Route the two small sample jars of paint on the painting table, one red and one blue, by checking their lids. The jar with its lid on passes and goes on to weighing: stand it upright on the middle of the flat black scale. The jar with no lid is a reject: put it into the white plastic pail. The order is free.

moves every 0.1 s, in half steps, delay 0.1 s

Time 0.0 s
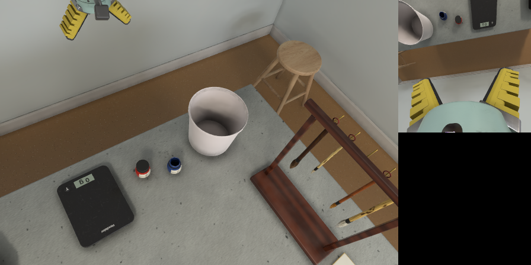C558 R463621389499600500416499446087e493564417

hold
R501500497
R503500492498498501500
R506498484494496501500e499504503
R510498473492496502500e497510508
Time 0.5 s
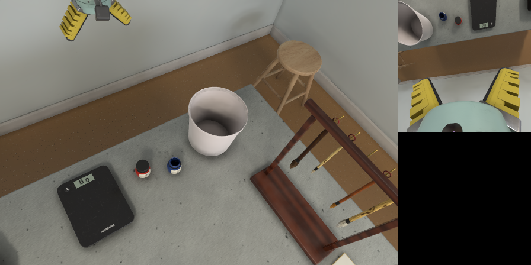C558 R463621387499600498417498445087e493564417

R513498465490494502500e496512506
R520498458486490502500e496514506
R527496450483488501500e494516507
R535494446482488499500e492518506
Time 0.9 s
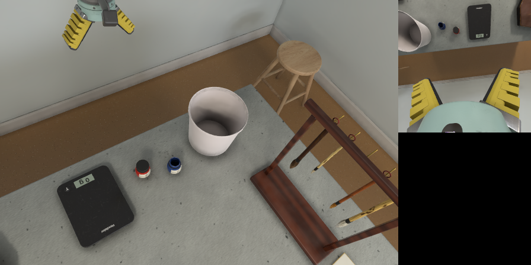C558 R467620378498599488420491440087e492568418

R543494445482486499500e489520505
R553496449481484498500e487522506
R560498453482482495500e485522505
R565502459486482493500e480524500
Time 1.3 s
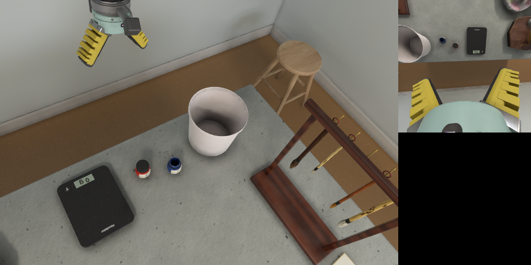C558 R478619367501597475428484433087e490572418

R569504468488482492500e477524498
R569506477491482491500e476522496
R566510489496484491500e474518492
R560514496498486492500e471516489
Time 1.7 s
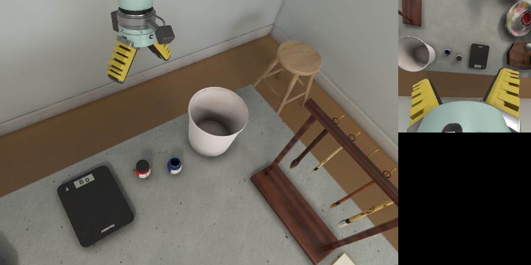C558 R493621361510595470436483425087e485577417

R554514502500486491500e471514485
R546514505505490491500e471512480
R539516508507492492500e472508478
R531516510508494494500e474504477
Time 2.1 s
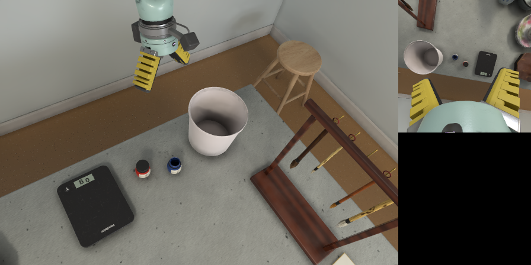C558 R503624361518595474441489420087e479579413

R523514511509498496500e476500476
R517510508509500496500e477498475
R511508506508500498500e482496475
R507508506508502498500e485496478
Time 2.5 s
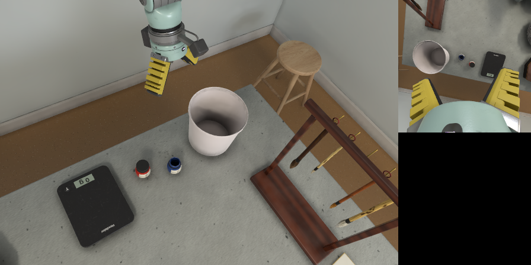C558 R507627363520596480442496419087e474579408

R505506502506502499500e489494481
R503502501506502499500e490494483
R502500499504502500500e491496486
Re494498492
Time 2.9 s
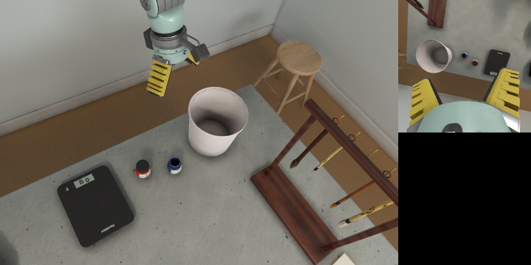C558 R508628364521597484441500420087e472578404

R500500500502502499500
hold
hold
R501502502
R500506500
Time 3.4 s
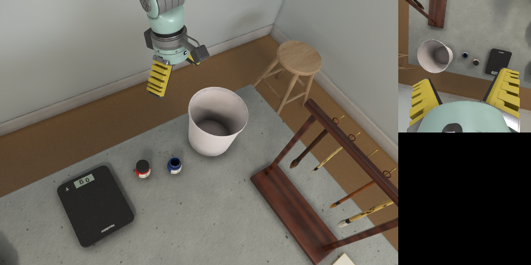C558 R508628364521597485440500420087e471578404

R500512500e500510500
R498518501e498520501
R499526503e498528501
R500532500e500532500
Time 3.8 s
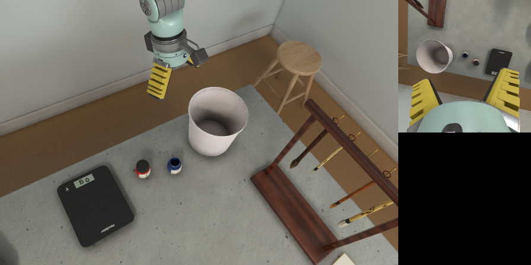C558 R508631364521597485440500420087e471582404

R500538500e500536500
R500544500e500540500
R500550500e501544502
R500548500e501544502
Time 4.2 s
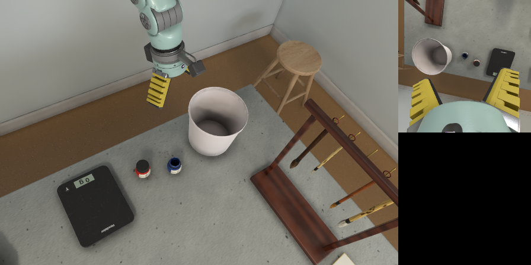C558 R508640364521597485440500420087e472590404

R500542500e500542500
R500542500e500542500
R500542500e500542500
R500540500e500542500
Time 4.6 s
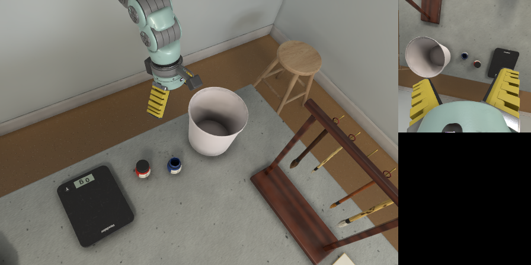C558 R508650364521597485440501420087e472600404

R500540500e500542500
R500544500e500542500
R500542500e500540500
R500538500e500538500
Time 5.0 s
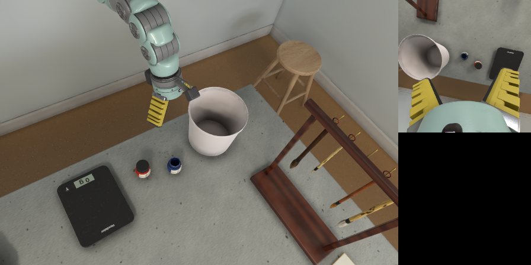C558 R508659364521597485440500420087e472609404

R500536500e500538500
R500538500e500540500
R500538500e500540500
R500538500e500540500
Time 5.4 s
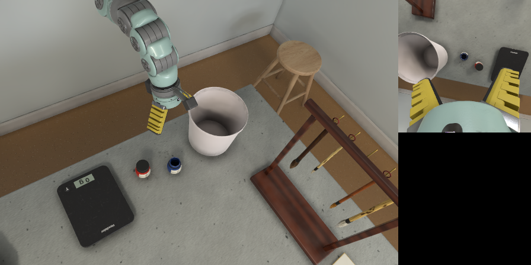C558 R508667364521597485440500420087e472617404

R500542500e500540500
R500542500e500540500
R500540500e500540500
R500538500e500540500
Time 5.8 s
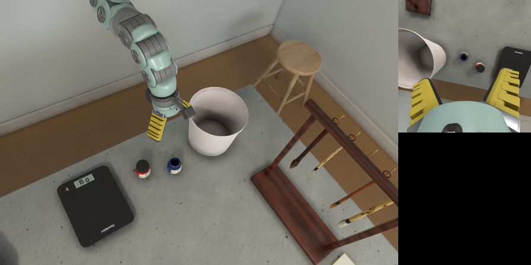C558 R508676364521597485440500420087e472626404

R500540500e500540500
R500540500e500540500
R500538500e500540500
R500540500e500540500
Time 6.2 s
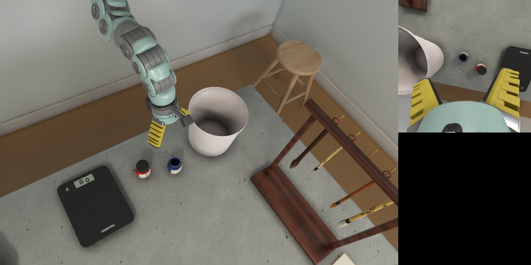C558 R508685364521597485440500420087e472635404

R500540500e500540500
R500542500e500540500
R500538500e500540500
R500538500e500540500
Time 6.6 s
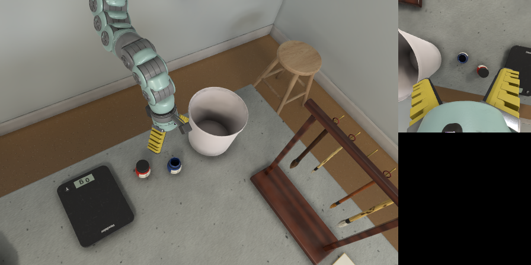C558 R508695364521597485440500420087e472643404

R500540500e500540500
R498540501e500540500
R500540500e500540500
R500542500e500540500
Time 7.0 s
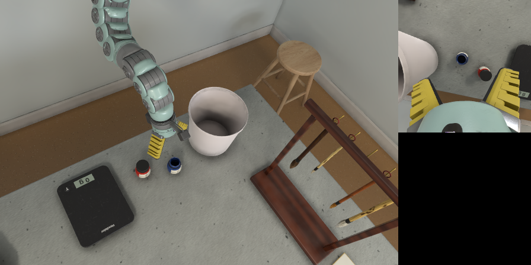C558 R508702364521597485440500420087e472652404

R500540500e500540500
R500538500e500540500
R500540500e500540500
R500540500e500540500
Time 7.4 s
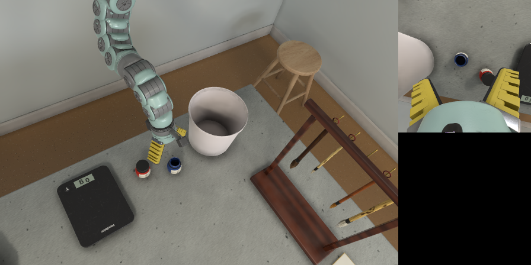C558 R508711364521597485440500420087e472661404

R500536500e500540500
R500530500e497538499
R498524501e497530499
R500518500e501520502
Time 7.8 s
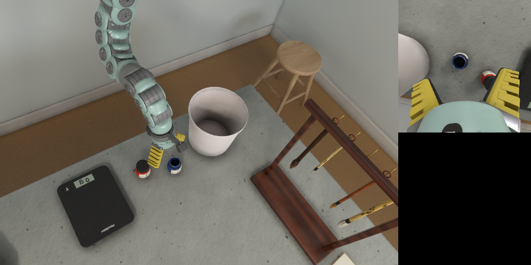C558 R508718364521597485440500420087e471669404

Re502508499
R500504500
hold
hold
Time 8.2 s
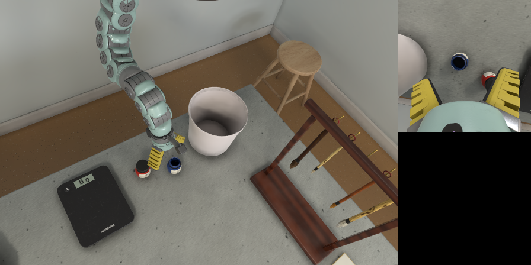C558 R508720364521597485440500420087e471670404

hold
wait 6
R511520499498500501483
R520540500e530518508
R525556502e544524510
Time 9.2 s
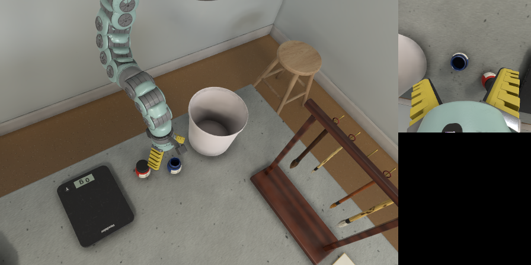C558 R509723363521597484440500420087e474671404

R526560499500500500500e546520509
R522552499e539514504
R516540497498500501460e526510499
R510532498498500501462
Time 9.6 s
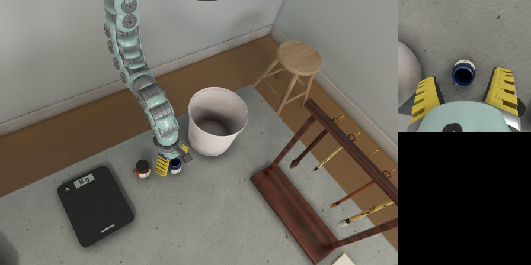C558 R515735363520597485440500420068e482675405

R505526497
R505514496
hold
hold
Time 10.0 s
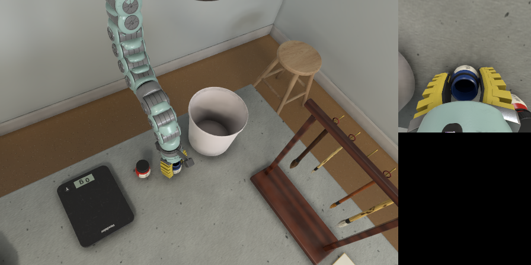C558 R515739362520597484440499420046e484675404

hold
hold
R497486503501498497500
R494466505501498497490
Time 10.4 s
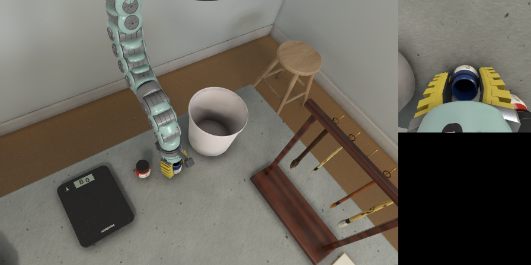C558 R515739363520597485440500420045e483675404

R490446507499496498500
R491430509500494500500
R492416512501486502500
R499406512500476500500e488472492
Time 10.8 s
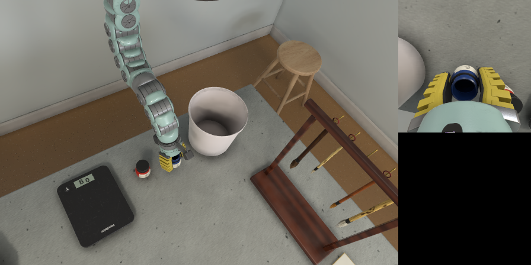C558 R513725365522596485443500418045e480672408

R503404512502470499500e490468483
R504408514503468501500e501468478
R510428513503472501500e507474481
R512452512501480502500e507480481
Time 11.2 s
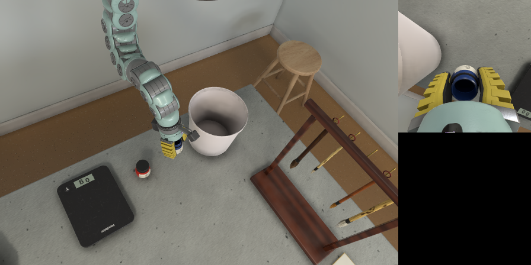C558 R514705368525596489462500408045e479666404

R511462510500484500500e487480471
R511464510502484499500e470474459
R520458519502478499500e475464452
R537450533500472500500e491456451
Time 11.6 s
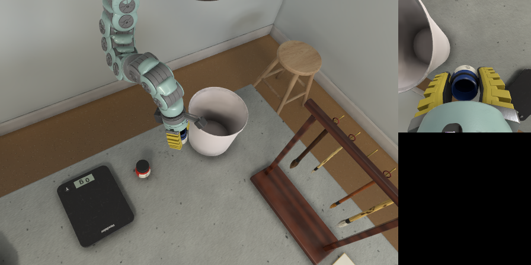C558 R517697370526596493474500403045e475660397

R551458549501466502500e511456457
R561474556503464501500e529462467
R570484560502466499500e542466476
R573492563500466500500e552466485
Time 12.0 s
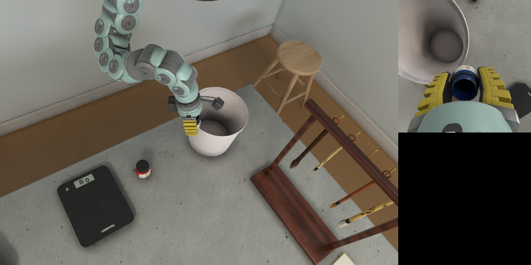C558 R529689380526597500499500400045e480652389

R572496561499470498500e560476496
R567498555501476497500e561490509
R556500545501482497500
R539502532500488500500
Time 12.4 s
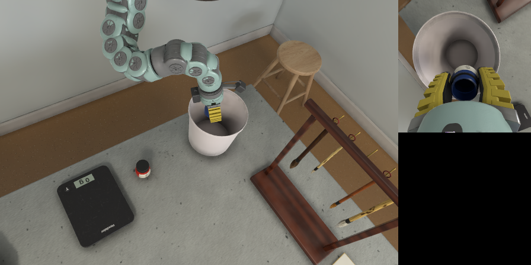C558 R544689393526596506520501402045e493649390

R520502519
R508500507
hold
hold
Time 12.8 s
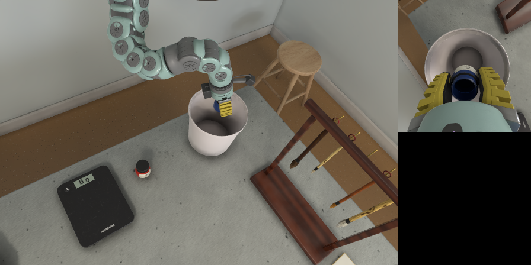C558 R548689396525597507523501403045e496649391

hold
R500504500
R502522499
R504544500
R503564501
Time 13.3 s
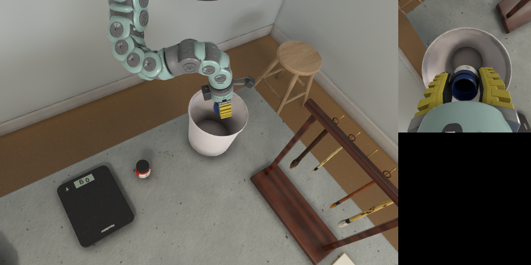C558 R549694396525597507523501403045e496651393

R502578499499500498500e493548528
R500586500e495558537
R499588503e498558543
R498588501e503554545
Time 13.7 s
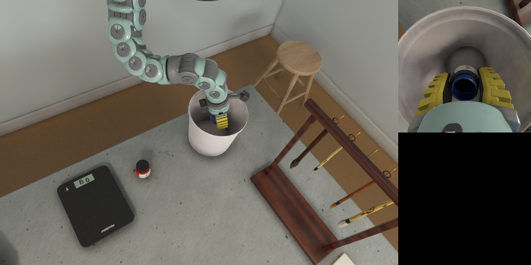C558 R549712396525597507523501403045e496662400

R500586500497500499500e507546543
R498584501e511538537
R498580501e512532530
R498562501e513524523
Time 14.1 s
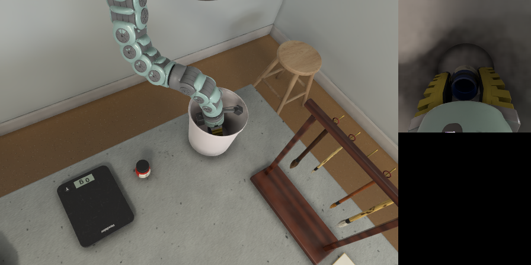C558 R549730396525597506523500403045e499671407

R501542502e512514516
R502520499
hold
hold
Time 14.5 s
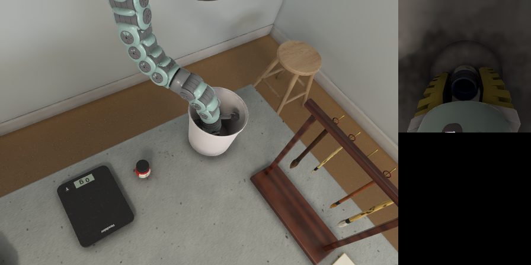C558 R549736396525597506523500403045e500673409

R500498500
hold
R501504502
R501508502
R501510502
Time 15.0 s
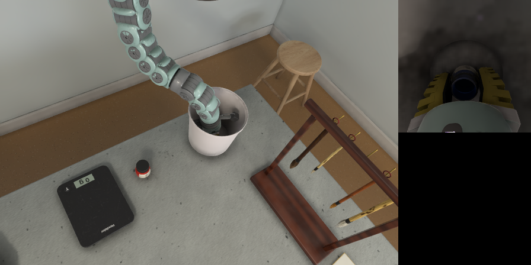C558 R549737396526597506523500403045e501673410

R501510502
R501510502
R500500500
R498500501
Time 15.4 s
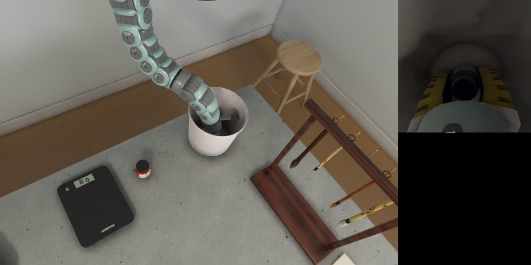C558 R550738396526596506523500403045e501673409

R498500501
hold
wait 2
R498500501501500502519
hold
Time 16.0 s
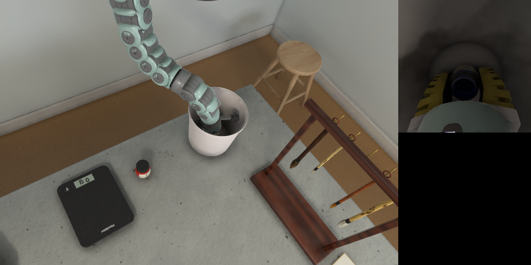C558 R549738396525597506523500403045e501673410

hold
hold
hold
hold
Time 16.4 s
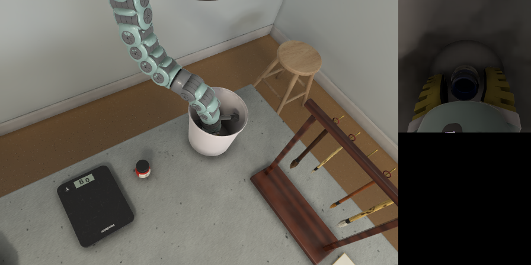C558 R549738396525597506523500403063e501673410

hold
hold
R500480500
R500456500
R502432499e490488507
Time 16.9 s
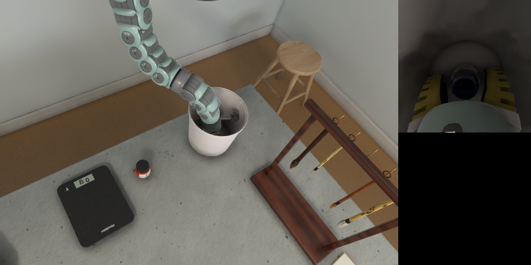C558 R549735396525597506523500403063e500672410

R504416498
R503402497
R501396497
R502394499502502499500e508466490
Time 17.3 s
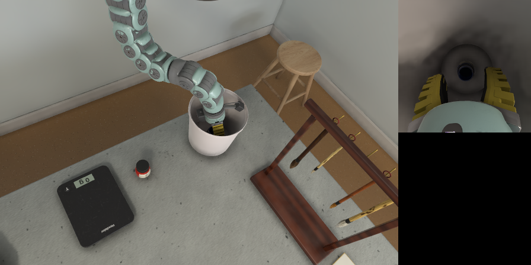C558 R549713396525597505523500403063e499667411

R504396498503506497500e509464482
R498410490502514495500e501466473
R493424485503520492500e483466453
R484440474502524490500e463468440
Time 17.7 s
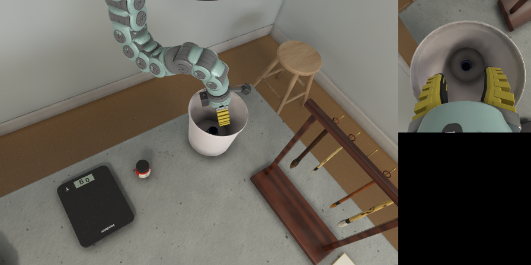C558 R549695395530595504515500401063e498660405

R468462455501528488500e450482453
R457484441503532488509e444498473
R455494437502534486500e444508488
R458496438500534485500e446510498
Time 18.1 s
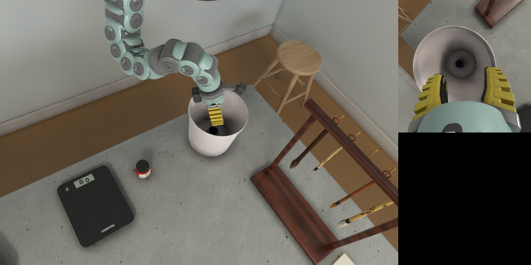C558 R541688386538592498494500400063e486659398

R460500442498534486500e452512505
R461506443496534486500e453512508
R461508445495534485500
R459508450493532485500
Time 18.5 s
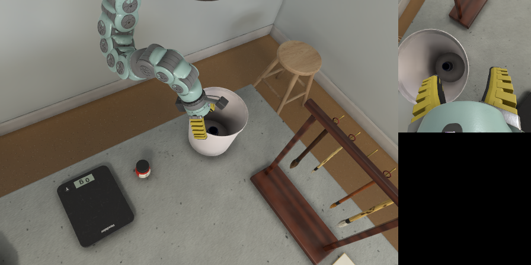C558 R531689372547587483466500406073e476661400

R457512456493532485500
R454518462494534487500e476524544
R452522467491534486500e488528561
R450528477490534487500e493528570
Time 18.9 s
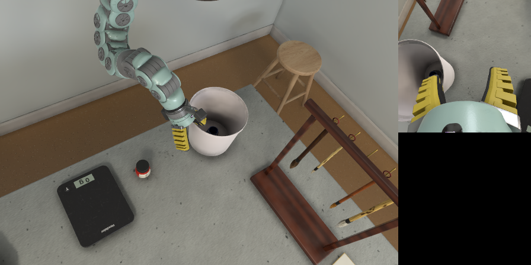C558 R522691364549581469446501416073e471666409

R447534485490534489500e497526574
R447538491490534489500e505522577
R446540497489534490500e510518579
R444542504487534491500e515514579
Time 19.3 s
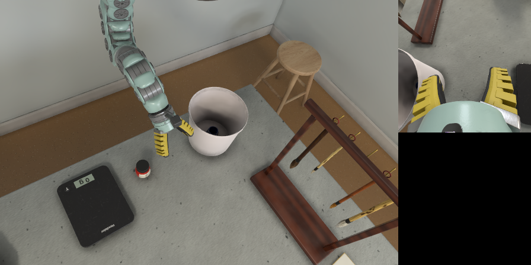C558 R511698361546574451427501432073e472671425

R445546510487534491500e520510577
R445550514488534492500e523508573
R445552519486534493500e520508566
R444556526486532493500e501510559
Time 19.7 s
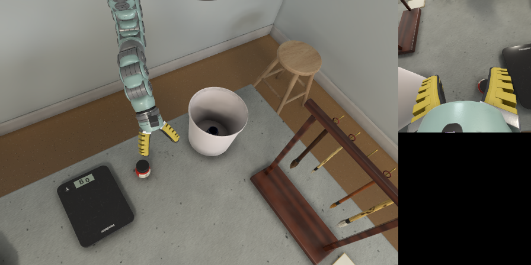C558 R498709363536567435412500452073e476673440

R443556529487530495500e480512551
R446554532489526496500
R461540525492518497500
R476526515495512498500
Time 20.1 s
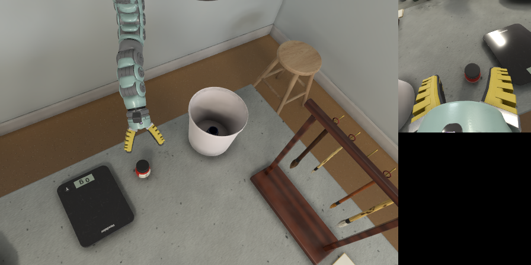C558 R487720370523559423404500471073e470675449

R489510505
hold
hold
hold
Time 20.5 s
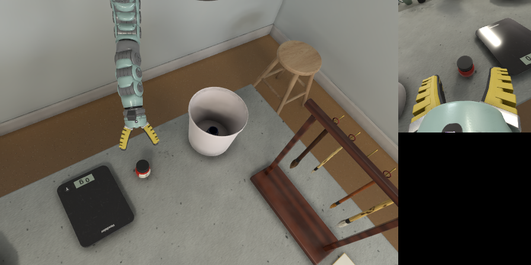C558 R485722372521558421403500474073e470676450

R504518485
R507536468
R512546455501500502500
R513550457
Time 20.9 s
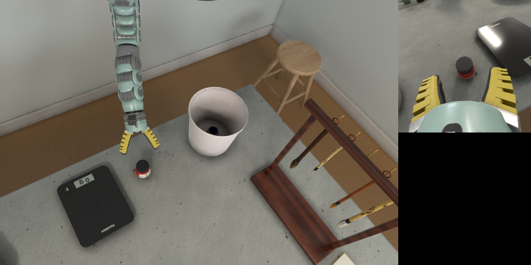C558 R486728367521558421403500474073e469679443

R511542462
R507532468503500501466
R506524475
R508518479
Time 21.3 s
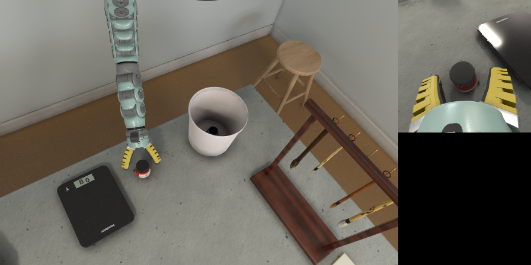C558 R487736358521558422403500474073e469683432

R504510489500502500500
hold
R500500500
hold
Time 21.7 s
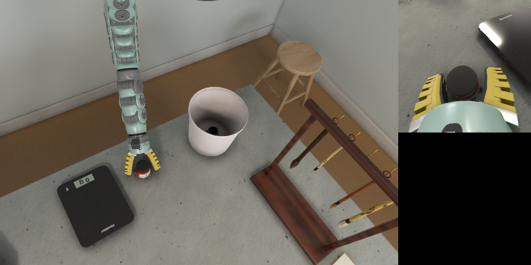C558 R488738356520559421403500475056e470683430

hold
hold
hold
R497482499500498500500
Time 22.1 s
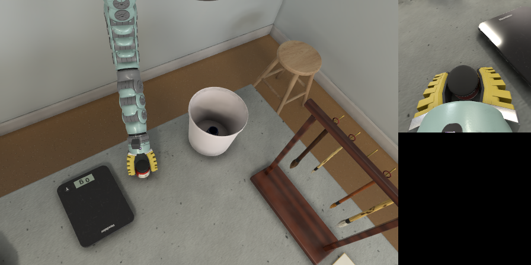C558 R488738356520559421403500475046e470683430

R493462494500498500490
R483446482499504498500
R471440465497510499500
R453450447500518500500
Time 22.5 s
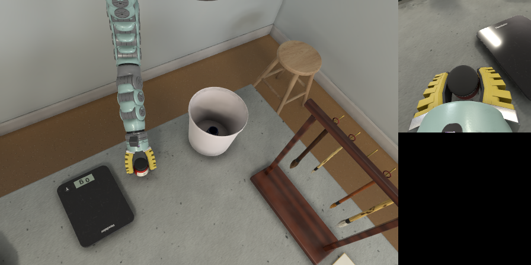C558 R486729354519558421403500477046e473680432

R441464435500524500500e520492453
R434476425500528500500e513494437
R432490426500530500500
R432500424500530500500
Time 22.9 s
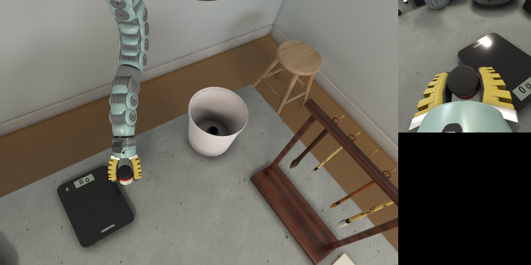C558 R472723340504558419400500495046e476679419

R436510428500526500500
R441518435500520500500
R453528447501514502500
R470532468
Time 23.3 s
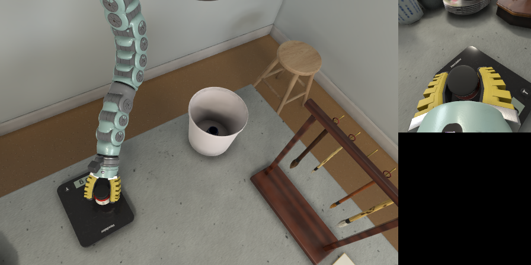C558 R458726325490558419401500513046e472678402

R487532486
R496522500502500499500
hold
hold
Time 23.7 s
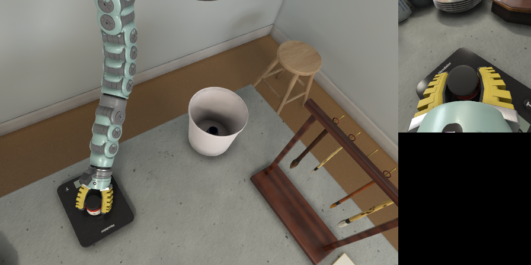C558 R455731322488558419401500514046e468678398

hold
hold
R502504499
R502510499
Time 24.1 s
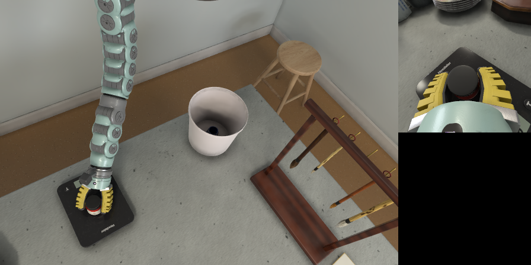C558 R455731322488558420401500514046e468678398

R503512501
R501510502
R499510503
R500510500
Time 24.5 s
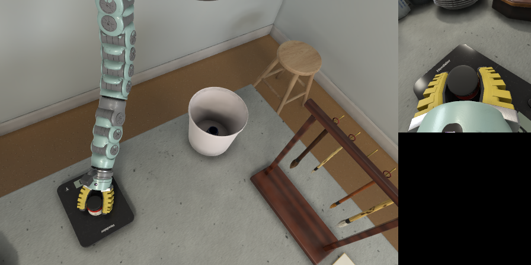C558 R456733322488558419401500514046e466678397

R499514503502500499500
R501500502
hold
R501498502500500500500
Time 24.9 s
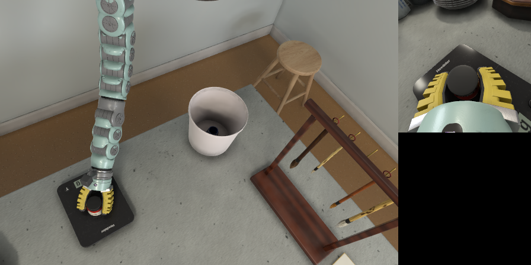C558 R456734322488559420401500515046e466678397

hold
hold
R497498499
R497500499500500500523
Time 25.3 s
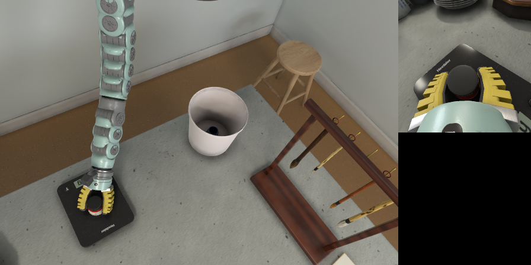C558 R456733322489558420401500514046e466678397

hold
hold
hold
hold
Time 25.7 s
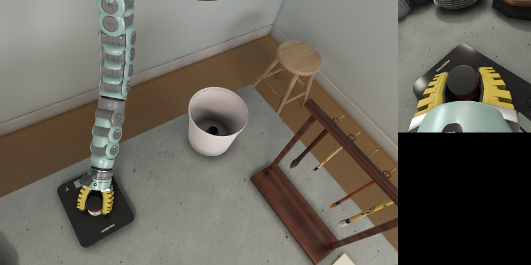C558 R456733322489558420401500514051e466678397

R500500500
hold
hold
R502494510
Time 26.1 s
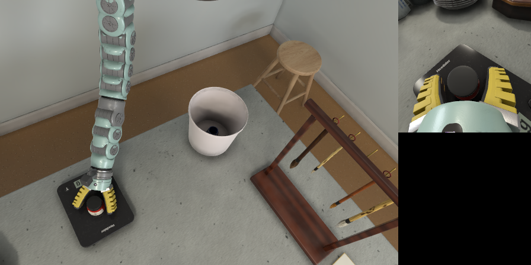C558 R456733322489558420401500514069e466678397

R506478522
R504464533
R504454538
R505450540e548486546
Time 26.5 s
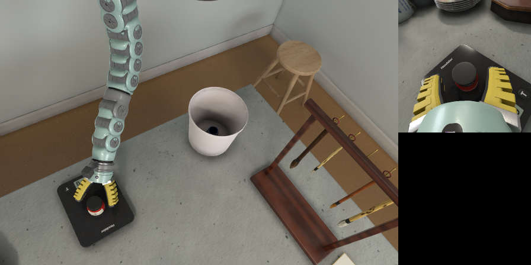C558 R457726329488559420401500514069e473678406

R506444541e552480540
R506438541e547476540
R504446538e536478534
R504460527e524482522
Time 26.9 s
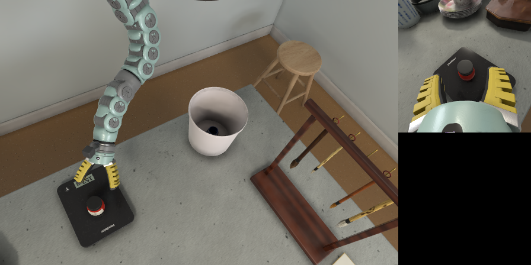C558 R458714338488559420401500515069e484673414

R501476513
hold
hold
R502500499
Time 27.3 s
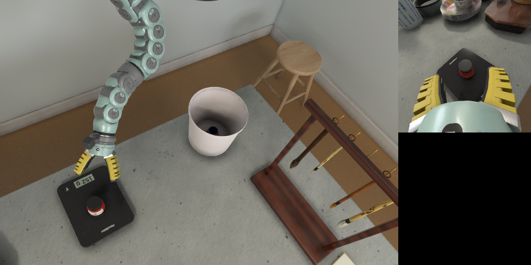C558 R458711339489559420401500514069e485672416

hold
hold
hold
hold
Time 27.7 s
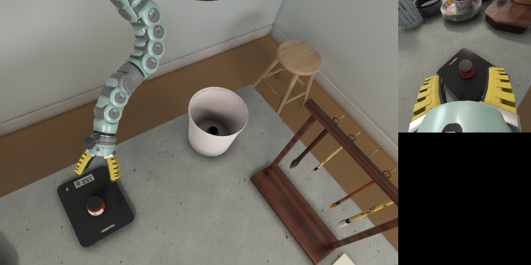C558 R458711339489559420401500514069e485672416

hold
hold
hold
hold
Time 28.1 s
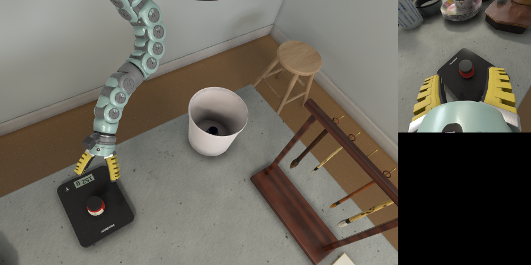C558 R458711339489559420401500514069e485672416

done
